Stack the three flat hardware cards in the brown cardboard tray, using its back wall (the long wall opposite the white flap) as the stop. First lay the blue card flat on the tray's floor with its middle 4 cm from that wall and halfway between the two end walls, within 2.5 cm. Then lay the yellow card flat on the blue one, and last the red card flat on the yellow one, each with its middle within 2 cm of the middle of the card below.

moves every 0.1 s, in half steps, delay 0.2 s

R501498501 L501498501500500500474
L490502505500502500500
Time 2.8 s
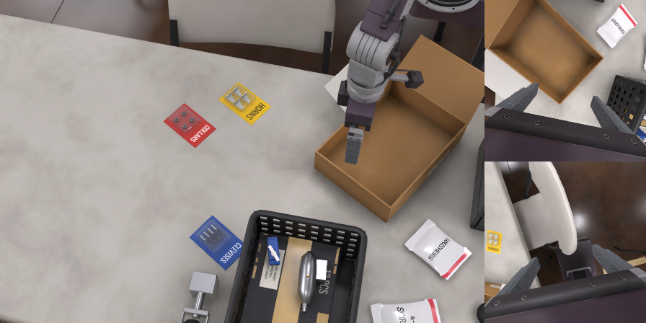C561 R515739538500600500527500596110e573652556 L539762405500600500473500404110e565651445

L471508511500504500500
L446516518500514500500
L425522521500530500500
L419524521499544501500
L422522518500552503500
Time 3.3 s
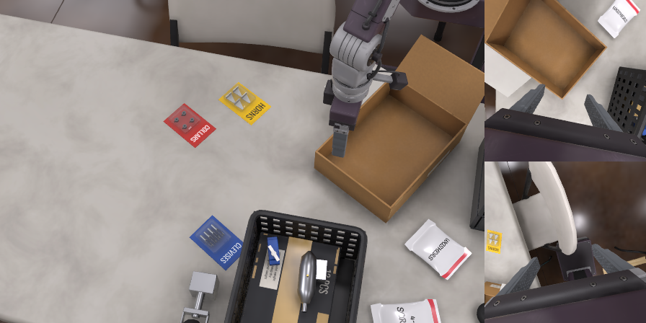C561 R515739538500600500527500596110e573652556 L531765408501600500466500406084e561653444

L426520513500556503500
L428522508500556503500
L429522500500558503500
L427520493499558501500
L429520486499558501500
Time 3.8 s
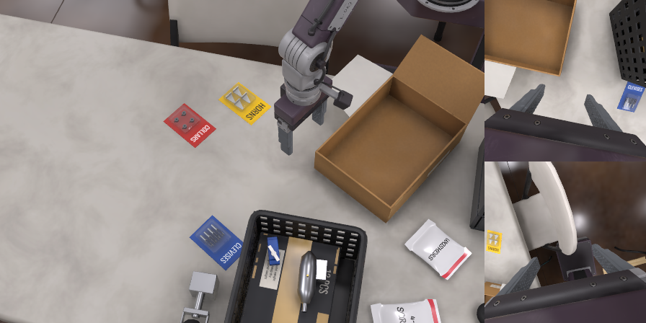C561 R515739538500600500527500596110e573652556 L512771411501600500431500428084e549662444

L430520482499556501500
L435520476494556500500
L439518472484554499500
L442516469479552500500
L445516466473552500500
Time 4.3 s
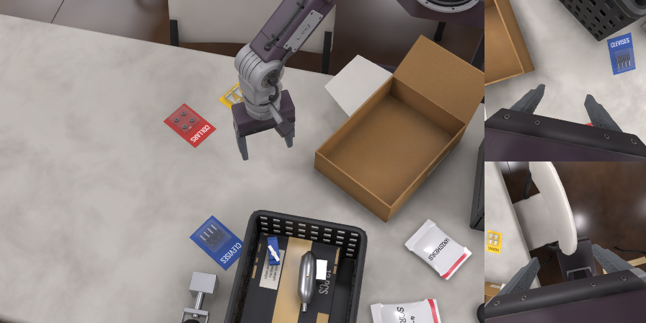C561 R515739538500600500527500596110e573652556 L492777406502600497403501476084e537676441

L449516461472550501500
L453516457472550504500
L457516452473550508500
L458516451472550510500
L461518448472550513500
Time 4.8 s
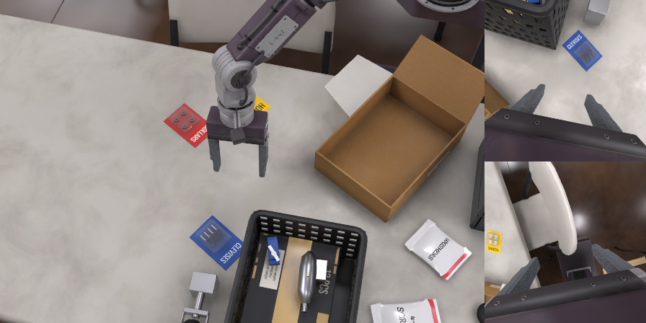C561 R515739538500600500527500596110e573652556 L478782396495597476402501521084e530686443

L465518446472552515500
L468524441474548517500
L466530434474542520500
L469532436480530517500
L478528450486516512500
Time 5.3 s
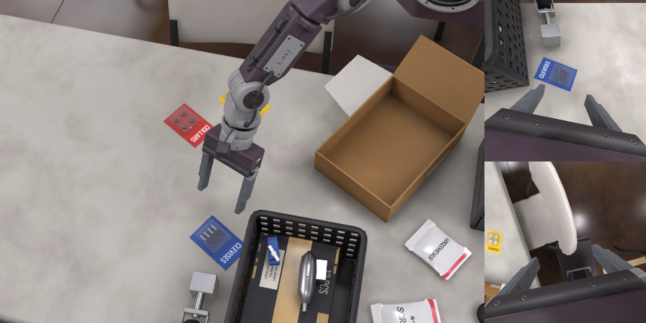C561 R515739538500600500527500596110e573652556 L468789383471588462421500561084e531691440

L489516468493506507500
L497504486
hold
hold
hold
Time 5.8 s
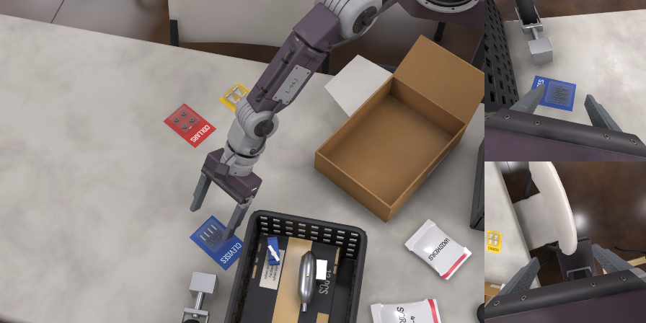C561 R515739538500600500527500596110e573652556 L463794374461582459428500569084e532702435

hold
hold
L504496501
L504494501
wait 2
L500500500
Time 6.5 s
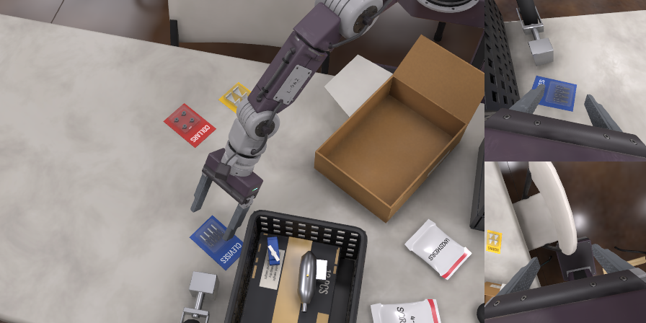C561 R515739538500600500527500596110e573652556 L464794373460582458428500569084e532701434

L497518492
L492534485
L494536486
L497528492
L500518497
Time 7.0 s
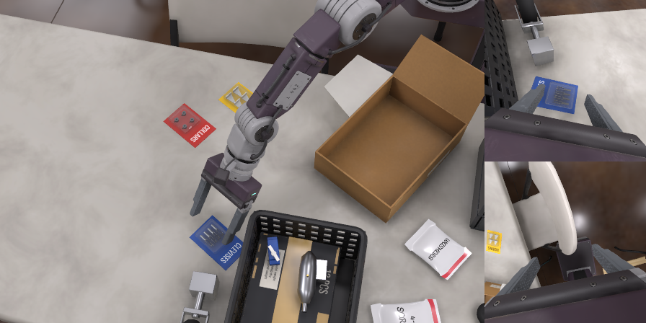C561 R515739538500600500527500596110e573652556 L463798372461582459428500569084e532707434

L501510501
hold
L501498501
hold
hold
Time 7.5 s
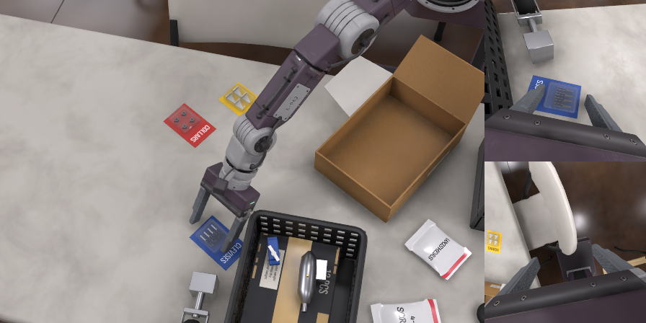C561 R515739538500600500527500596110e573652556 L462803370461582459428500569084e532715433

L503496503500500500470
hold
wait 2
L501498501
hold
L502488504500500500493
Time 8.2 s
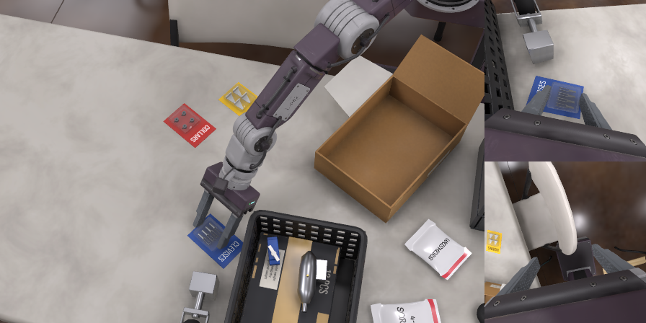C561 R515739538500600500527500596110e573652556 L462803370461582459428500569061e532715434

L501470511
L498448523
L502436540500498500500
L508434548500494500500
L515444549500490500500
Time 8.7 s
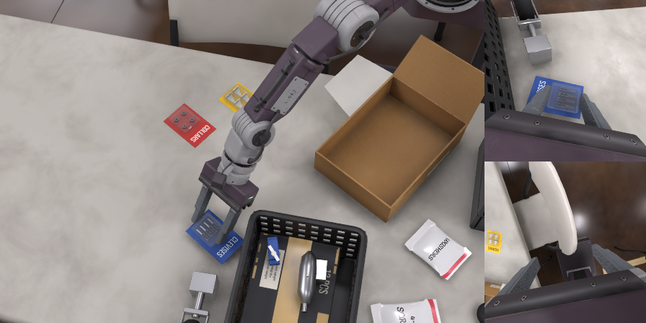C561 R515739537500600500527500596110e573652556 L462799371460582458428500569061e531708434

L522454544501488499500
L526460540501484499500
L533462535501480499500
L541462535500476500500
L557462536500468500500
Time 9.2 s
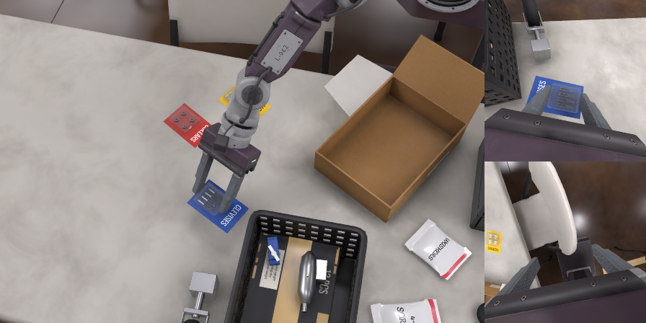C561 R515739538500600500527500596110e573652556 L465784383464582455422500562061e531688441

L575462539500460500500
L594466537500454497500
L606474532500450497500
L616482527500448497500
L620488523500446497500
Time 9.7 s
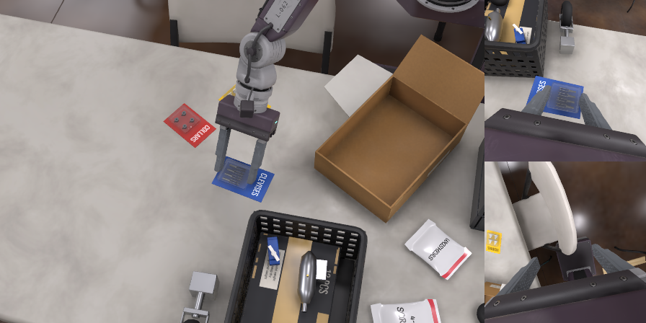C561 R515739538500600500527500596110e573652556 L480775392478582447407499537061e534673450

L621494518500446497500
L623498517501446499500
L624500515501446499500
L622502514500446497500
L622506514500446497500
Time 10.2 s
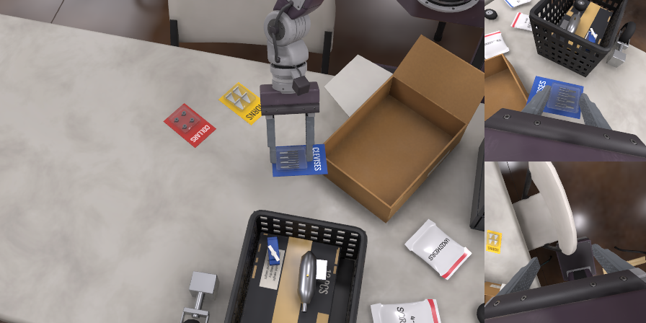C561 R515739538500600500527500596110e573652556 L509772398504582443400499492061e539664454

L622508514500446497500
L621510516500448497500
L620512517500450497500
L616514519500456500500
L610516519500466500500
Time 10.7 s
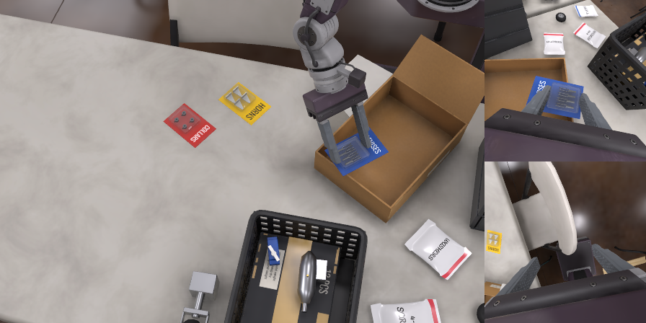C561 R515739538500600500527500596110e573652556 L540774402529582451414500448061e544661451

L593518517501478499500
L570516515500488497500
L545512513
L520504508500498500500
hold
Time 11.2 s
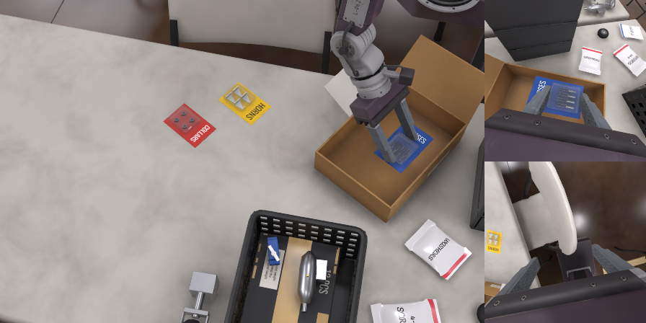C561 R515739538500600500527500596110e573652556 L564779406541582460430500428061e549661444

hold
hold
L506520497
L510544495
R501500501 L510564492
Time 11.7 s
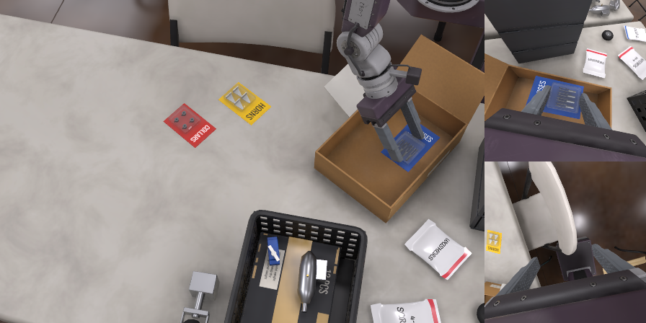C561 R515739538500600500527500596110e573652556 L567779407541582461431500428061e549661443

L508572494
L506566497
L503550500
L501534501
L501522501
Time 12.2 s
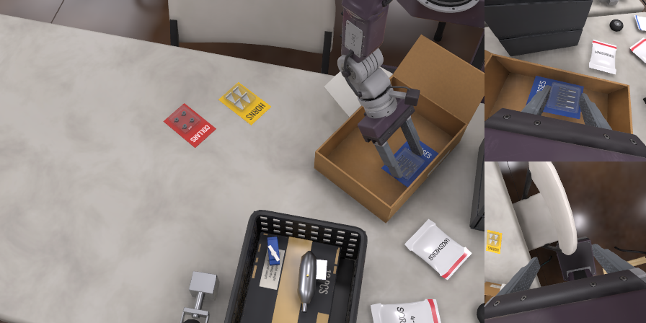C561 R515739537500600500527500596110e573652556 L569794405542582461431501427061e543676435

L501512501
L501506501
hold
hold
hold
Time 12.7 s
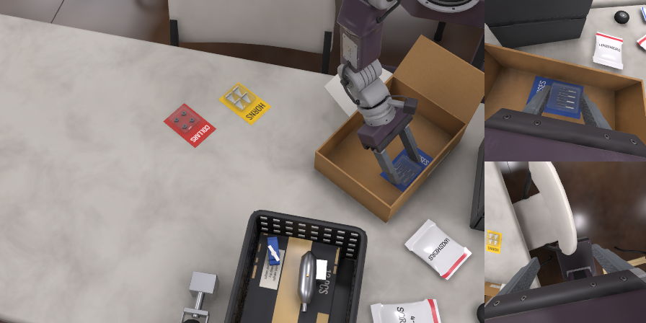C561 R515739538500600500527500596110e573652556 L569801405541582461431500428061e541682432

L501498501500498500523
hold
L501498501500500500500
hold
L501488501
L499470501
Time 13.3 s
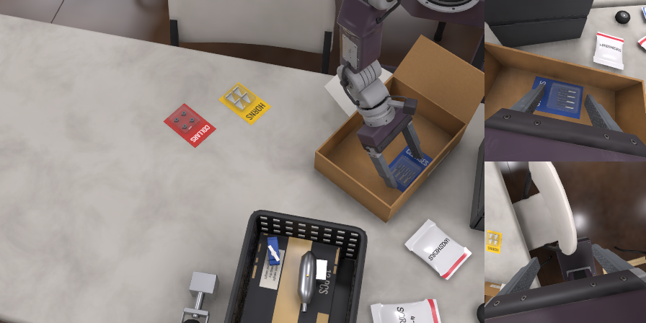C561 R515739538500600500527500596110e573652556 L569801405542582461431500427084e541682432

L490446505501504501500
L476424508503510503500
L458416513504518504500
L439420520507530507500
L420432525513540509500
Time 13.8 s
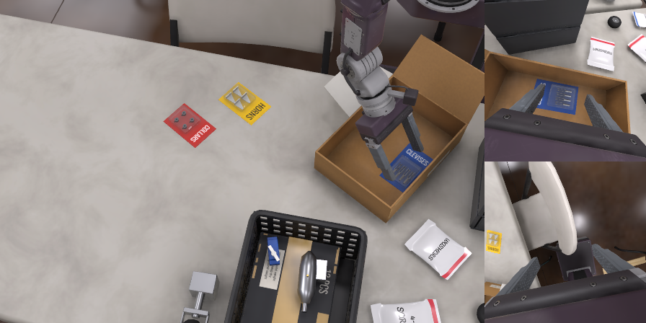C561 R515739538500600500527500596110e573652556 L567794405540583461430500429084e544671437

L408448530516546509500
L401466534519550509500
L397480539519550509500
L397490542519550506500
L403498544517548505500
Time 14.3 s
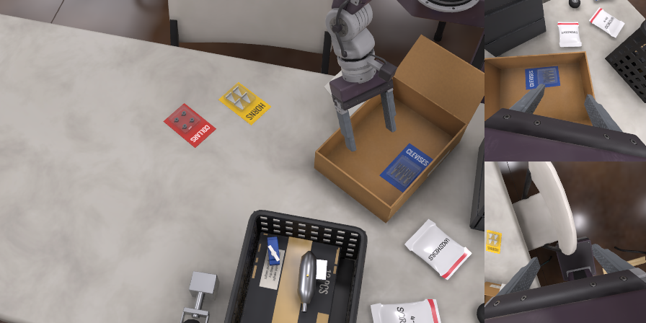C561 R515739538500600500527500596110e573652556 L545776412519590460409501459084e551655452

L409504544519546503500
L416510545519542503500
L421514545517540502500
L429516546516540501500
L431520548517540499500
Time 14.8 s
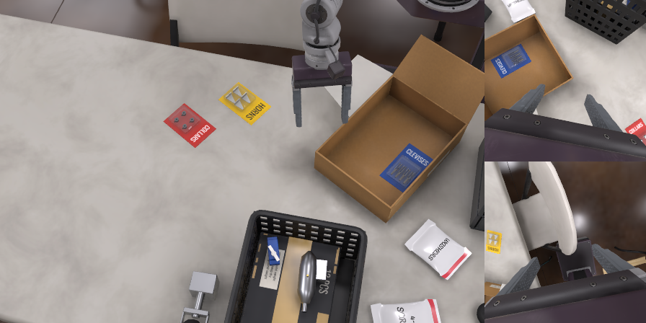C561 R515739538500600500527500596110e573652556 L523775422502595469400501495084e548655458

L430522550517540499500
L428526556517542496500
L426528563517544496500
L425532570518546495500
L427536574517548494500
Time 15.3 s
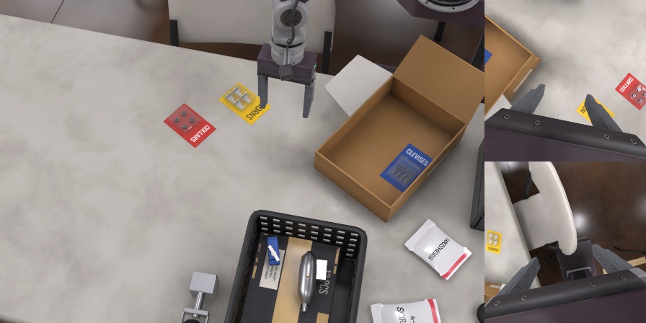C561 R515739538500600500527500596110e573652556 L502781435496599485406501534084e539661459

L431542575515542492500
L437546572511532494500
L449544562508520497500
L464538546
L479528529503504503500
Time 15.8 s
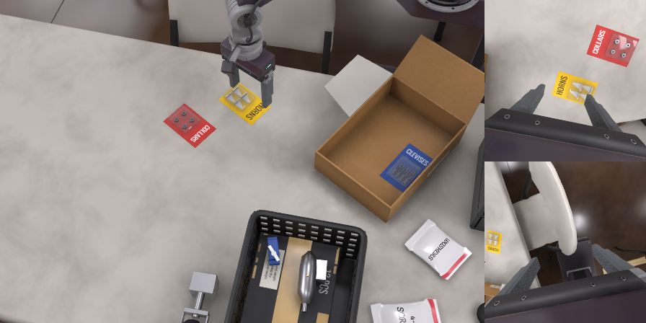C561 R515739538500600500527500596110e573652556 L483791453500600498424501566084e526676464

hold
hold
hold
L501498501
hold
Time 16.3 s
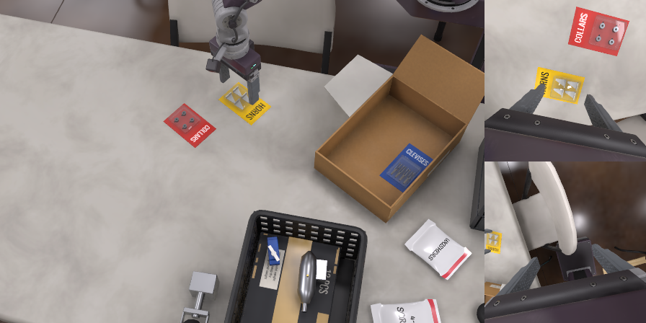C561 R515739538500600500527500596110e573652556 L478797459500600500428500569084e522683467

hold
L501514499
L501530499
L501532499
L500524500
L503514500
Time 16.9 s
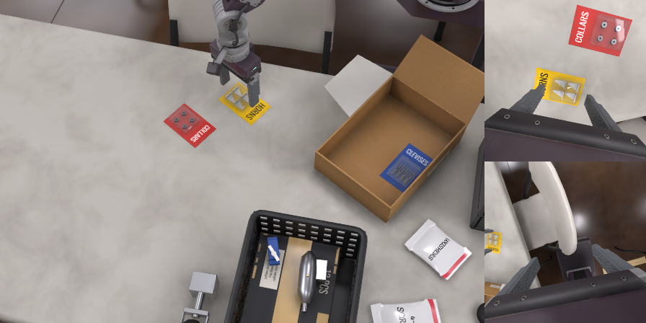C561 R515739538500600500527500596110e573652556 L478800459500600500428500569084e521686467

L501506501
L501502501
L501500501
hold
hold
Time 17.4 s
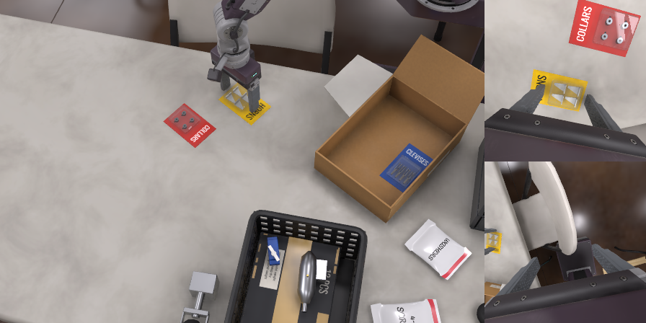C561 R515739538500600500527500596110e573652556 L477804459500600500428500569084e520689467

L501498501500500500470
hold
hold
hold
L503486500
L506466497500500500492
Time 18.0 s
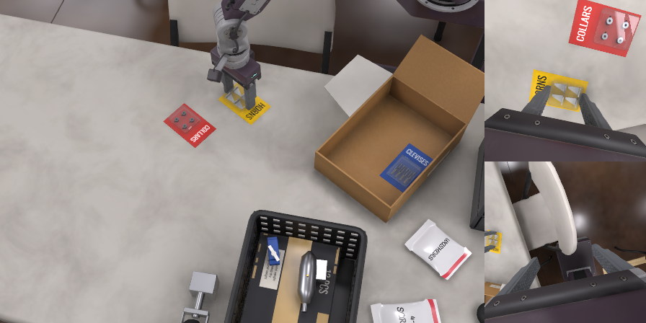C561 R515739538500600500527500596110e573652556 L477805459500600500428500569061e520689466

L514442491500496500500
L526420478500488500500
L541416461499476499500
L558422445500462497500
L571438434500452497500
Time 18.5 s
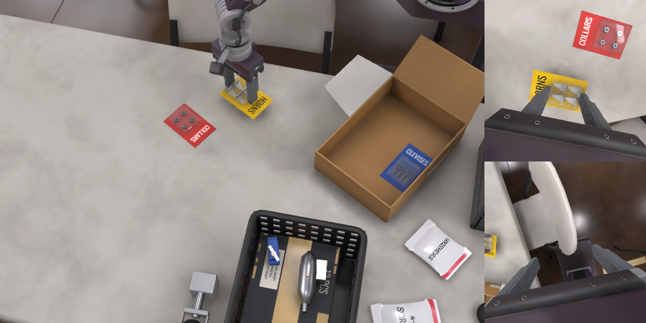C561 R515739538500600500527500596110e573652556 L480794457499600500425499566061e524680465

L579452428501446499500
L584464425499444499500
L590472425499442499500
L594478429500444497500
L599484433500444497500
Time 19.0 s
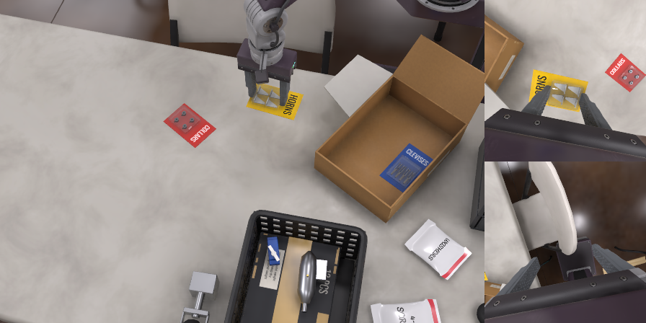C561 R515739538500600500527500596110e573652556 L497779440499600501405498530061e538664457

L600488437500444497500
L603494440499442499500
L606498445497442497500
L610502451498444496500
L611504458500444497500
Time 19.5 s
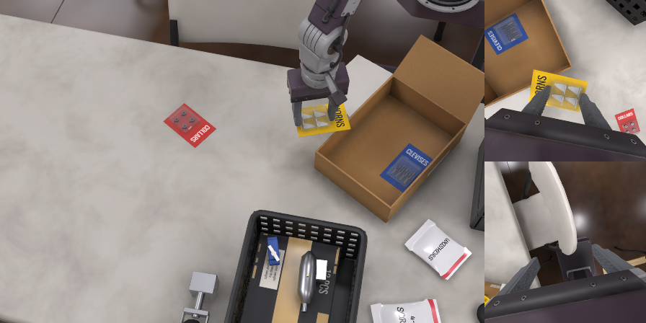C561 R515739538500600500527500596110e573652556 L522776422498600501402498480061e552657447

L613508462499444499500
L613510468499452499500
L609514472500462497500
L594516480498474496500
L573518485498486496500
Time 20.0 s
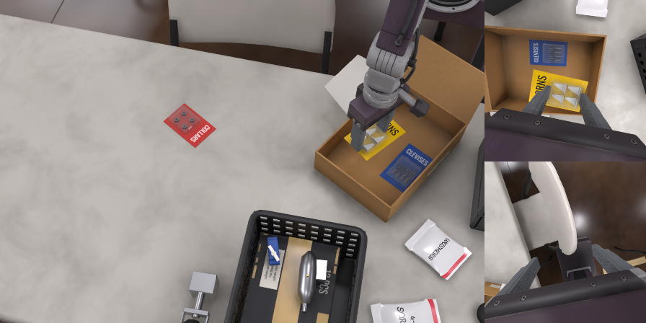C561 R515739538500600500527500596110e573652556 L547777412498600500420498439061e567654440

L546512494
L521506498
L507500501
hold
hold
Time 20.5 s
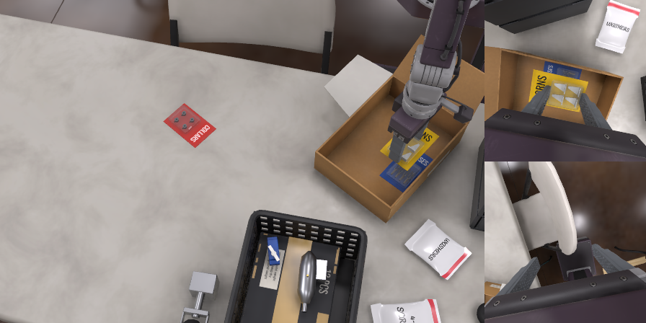C561 R515739538500600500527500596110e573652556 L565781408499600500431499428061e574655435

hold
hold
hold
L499500501
hold
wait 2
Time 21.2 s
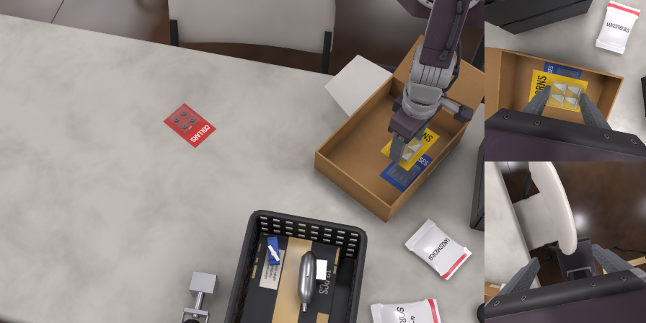C561 R515739538500600500527500596110e573652556 L565781408500600500431500428061e574655435

L504516498
L510534495
L510552492
L510560492
L507554495
L506542500
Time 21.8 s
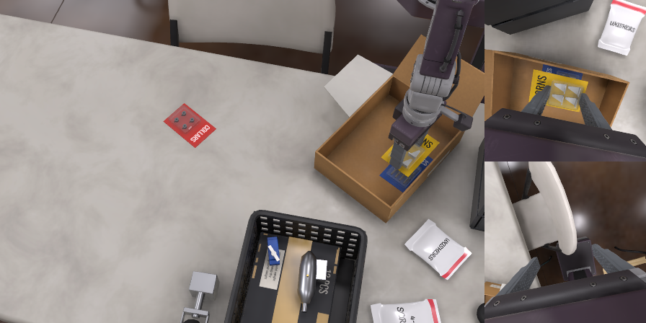C561 R515739538500600500527500596110e573652556 L567788407500600500431500428061e573660429

L503528500
L501516501
L501508501
L501504501
L501502501
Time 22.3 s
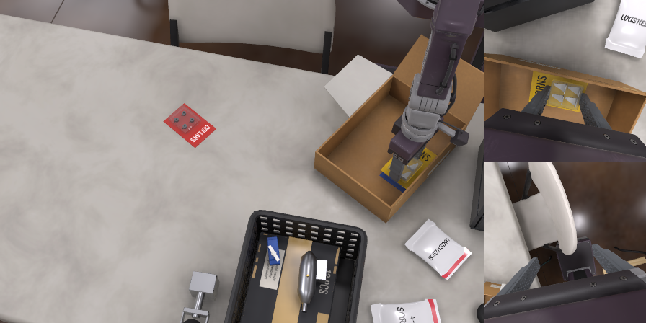C561 R515739538500600500527500596110e573652556 L568798406500600500431500428061e572669422

hold
hold
hold
L499498501500500500523
hold
hold
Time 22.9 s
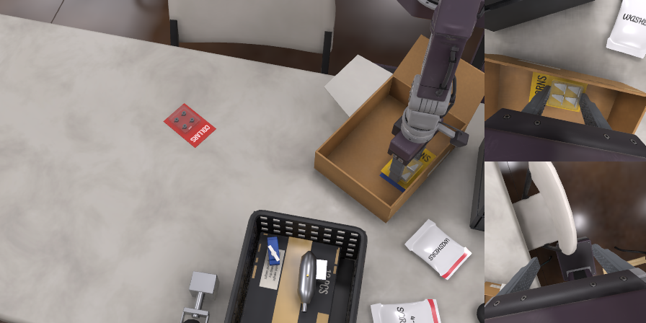C561 R515739538500600500527500596110e573652556 L568799406500600500431500428061e572669422

L501498501
hold
hold
L499488501
L494468503
L481448509500504500500
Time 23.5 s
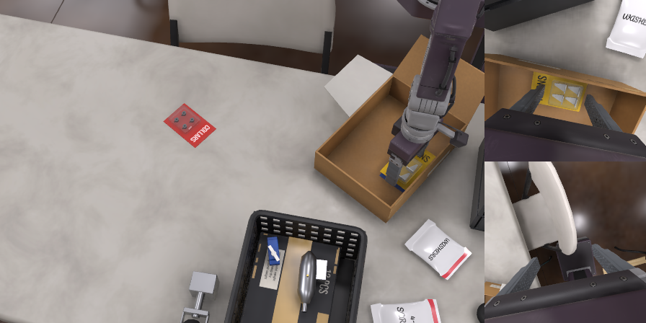C561 R515739538500600500527500596110e573652556 L568799406500600500431500428084e572669422

L458434516500508500500
L432434524500516500500
L411446530500528500500
L400460533501536501500
L394472536501542501500
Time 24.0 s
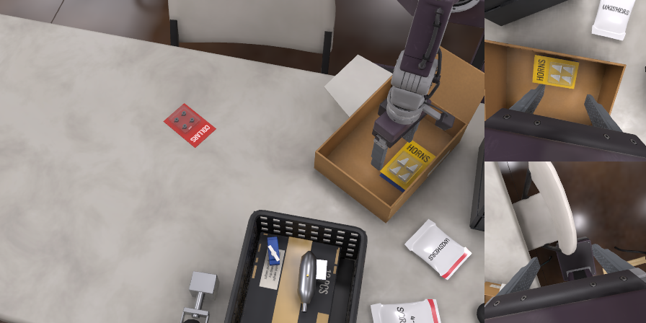C561 R515739538500600500527500596110e573652556 L557785409500600499425499434084e569659432

L391484536501546501500
L390492538501548501500
L390498538501548501500
L390502538503546503500
L390508538500546503500
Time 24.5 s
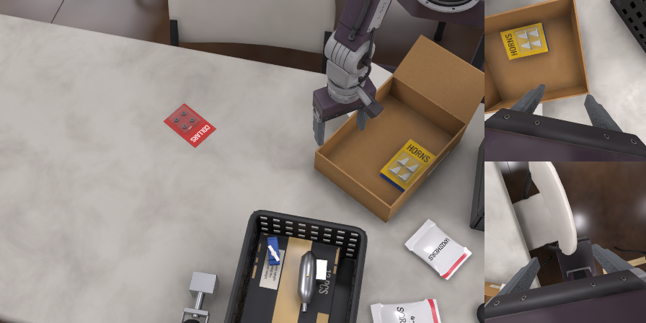C561 R515739538500600500527500596110e573652556 L529780418501600499405500467084e555658443

L391512536494548503500
L391516536489548503500
L391518536485546502500
L391520536482546505500
L391520536482548508500
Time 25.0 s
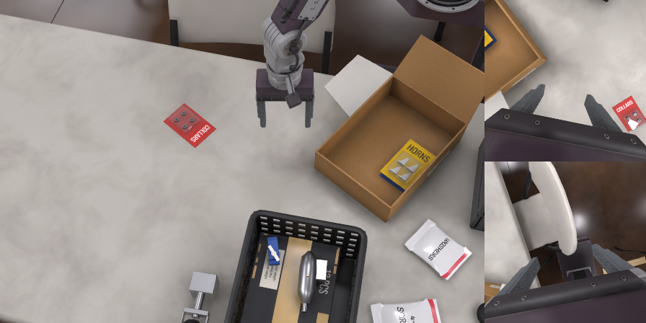C561 R515739538500600500527500596110e573652556 L501783427500600494400501509084e539666450

L391520536481548509500
L390522538479548511500
L390522538481548512500
L388522536482544514500
L391522536485536513500
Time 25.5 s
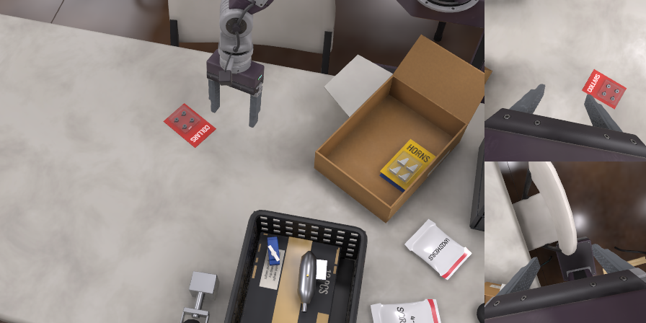C561 R515739538500600500527500596110e573652556 L473789436489597479413501549084e526677461

L398524534488526513500
L415522528492518512500
L441518520
L468512511
L487504505
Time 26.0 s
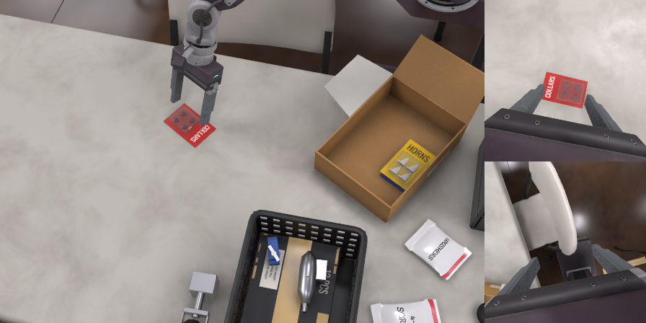C561 R515739538500600500527500596110e573652556 L448795444476593473427500569084e518695469

hold
L501498501
hold
L501502501
L498516496
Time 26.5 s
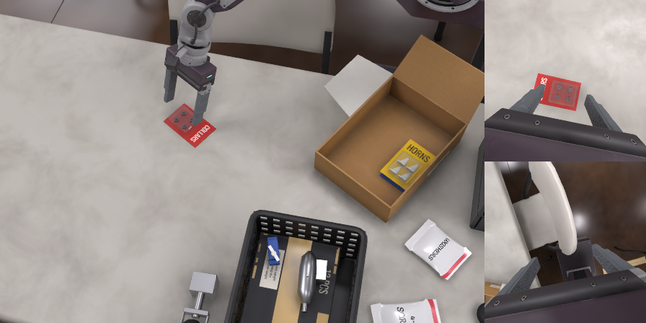C561 R515739538500600500527500596110e573652556 L445796445474593473428500569084e517700470

L495528490
L495530490
L497522494
L499512499499500501500
L501506501
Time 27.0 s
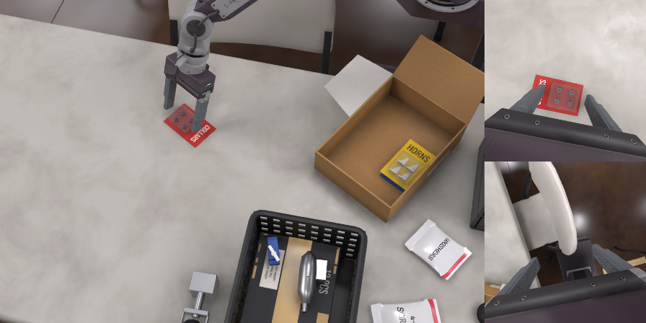C561 R515739538500600500527500596110e573652556 L444802443475593474428500569084e517707469

L503502503
hold
L503498500
hold
hold
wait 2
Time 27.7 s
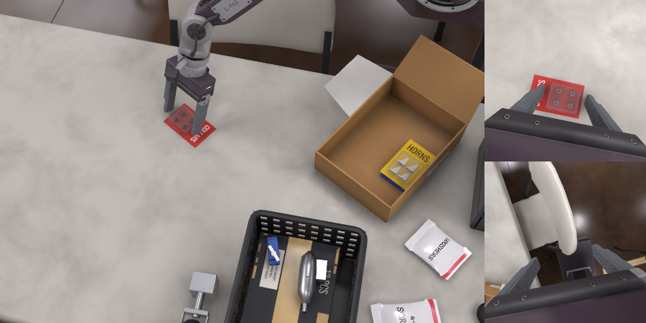C561 R515739538500600500527500596110e573652556 L443803443474593473428500569084e517709469

L504496501
hold
hold
hold
L501496501500500500470
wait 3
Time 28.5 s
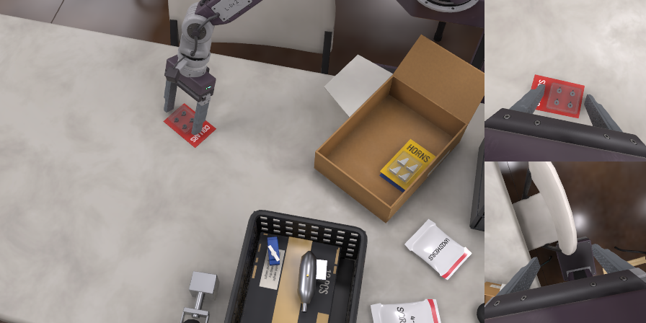C561 R515739538500600500527500596110e573652556 L444803443474593473428500569084e517709469

hold
hold
L506486500500500500492
L510468498
L524450489
L544438478
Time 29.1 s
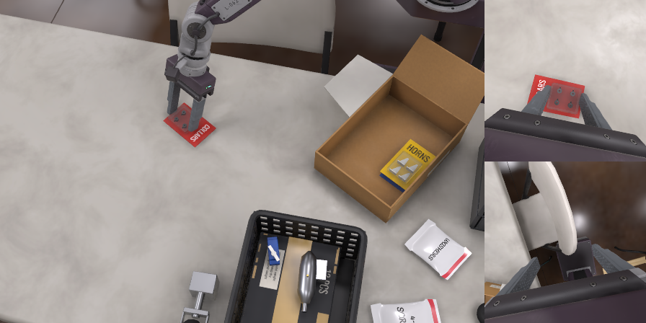C561 R515739538500600500527500596110e573652556 L444802443474593473428500569061e517708469

L566436466500494500500
L583444456499488499500
L595456452500478497500
L601466451500464497500
L604472451500456497500
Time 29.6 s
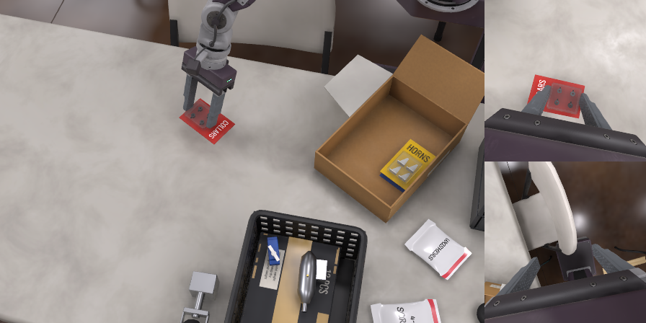C561 R515739538500600500527500596110e573652556 L458788435475592472424499565061e522685465

L607476451500450497500
L608478452499448499500
L611480455499448499500
L613482459500448497500
L614482461500448497500
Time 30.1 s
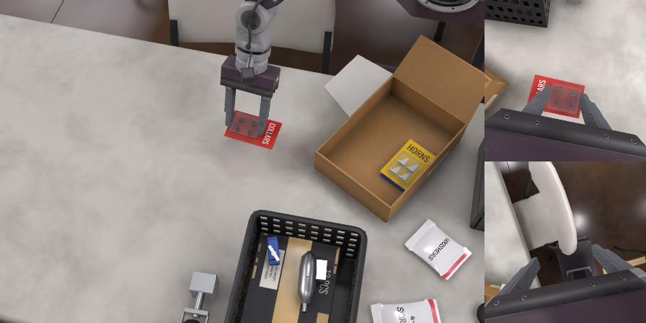C561 R515739538500600500527500596110e573652556 L485781423488593465405499530061e531670460

L614484464499448499500
L615486466499448499500
L615488472500448497500
L615492475500448497500
L618494478499448499500
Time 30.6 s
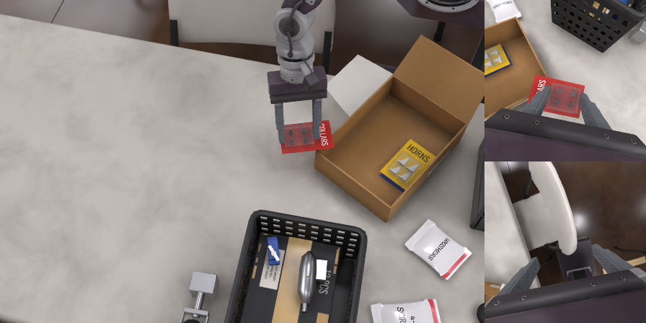C561 R515739538500600500527500596110e573652556 L513778413504593463401499485061e541662455

L619496482499448499500
L618498486500448497500
L618502489500450497500
L616506492500458497500
L610508495499470499500
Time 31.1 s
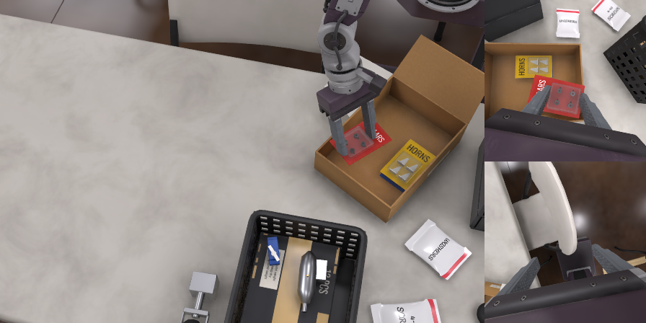C561 R515739538500600500527500596110e573652556 L543777408520593469418499443061e551657449

L592510497499480499500
L569510498
L544506499
hold
hold
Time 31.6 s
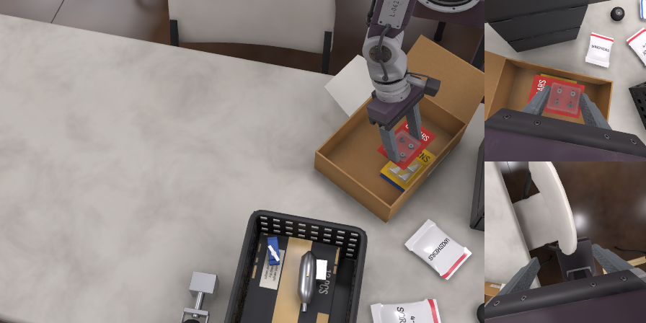C561 R515739538500600500527500596110e573652556 L566780407526593474430499428061e560656441

L501500501500498500500
L501500501
hold
L501502501
L507520495
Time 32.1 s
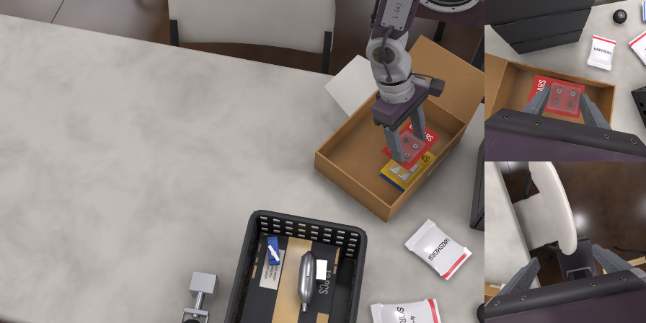C561 R515739538500600500527500596110e573652556 L567780407527593474431500428061e561656441

L511542491
L511552491
L508548494
L506536497
L504524501
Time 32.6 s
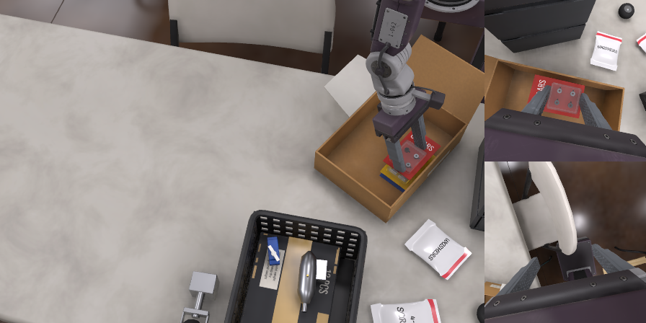C561 R515739537500600500527500596110e573652556 L569789405527593475431500427061e558662434

L501512501
L501506501
hold
L501500501
hold
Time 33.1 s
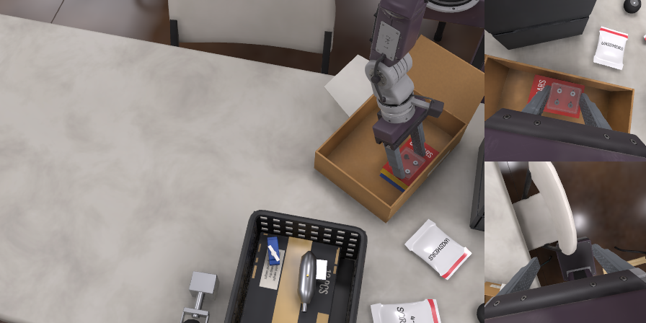C561 R515739538500600500527500596110e573652556 L570794405527593474431500428061e556668430

hold
hold
hold
L499500501
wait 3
L501498501500500500523
hold
hold
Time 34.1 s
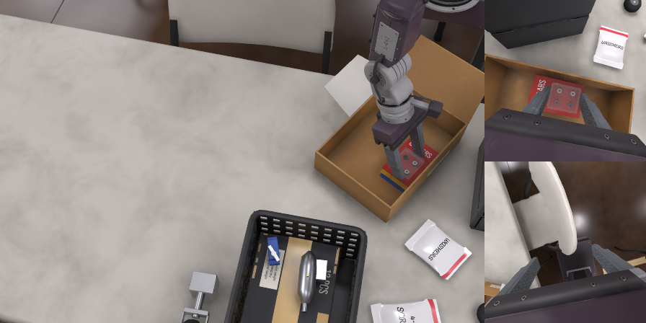C561 R515739538500600500527500596110e573652556 L569794405527593474431500428061e556668430

hold
L501490501
L501474501
L503452503
L502434504
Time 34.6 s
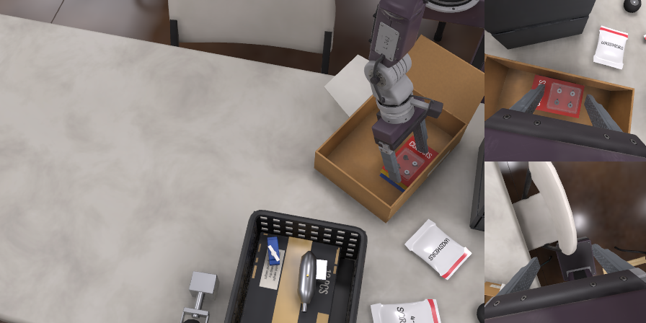C561 R515739538500600500527500596110e573652556 L569794405527593474431500428084e556667430

L496422507
L488416513
L481416521
L476424527
L474438528
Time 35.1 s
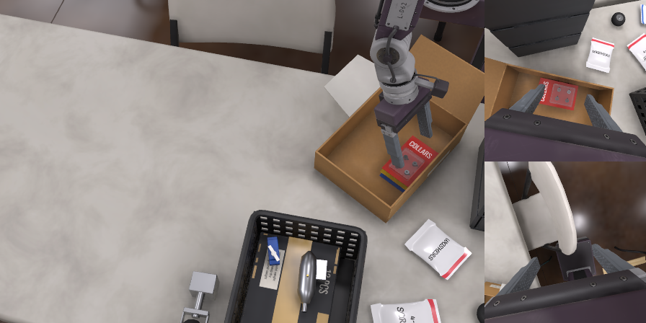C561 R515739538500600500527500596110e573652556 L568777406526593474431499428084e563654442

L480454525
L487470518
hold
hold
hold
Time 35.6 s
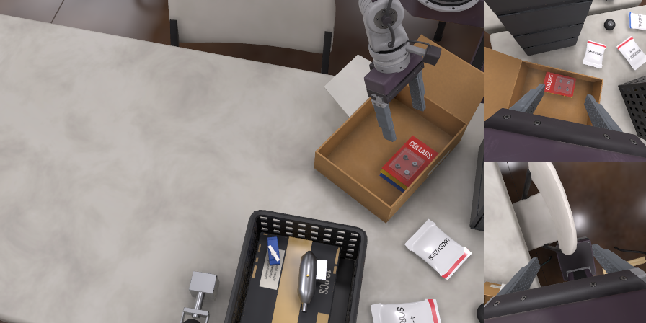C561 R515739538500600500527500596110e573652556 L562762412527593474431499428084e568646456

L501498501
hold
hold
hold
hold
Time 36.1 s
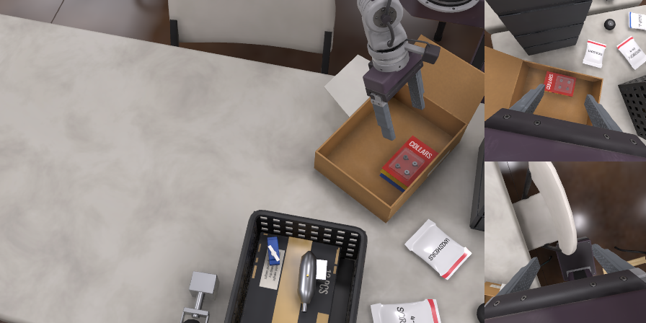C561 R515739538500600500527500596110e573652556 L562762412527593474431500428084e568645456

hold
hold
hold
hold
hold
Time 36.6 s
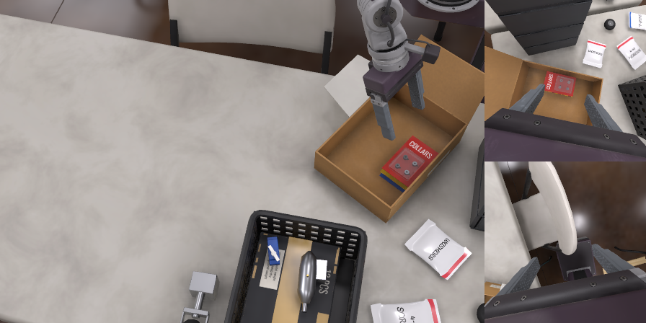C561 R515739538500600500527500596110e573652556 L562762412527593474431500428084e568646456

done
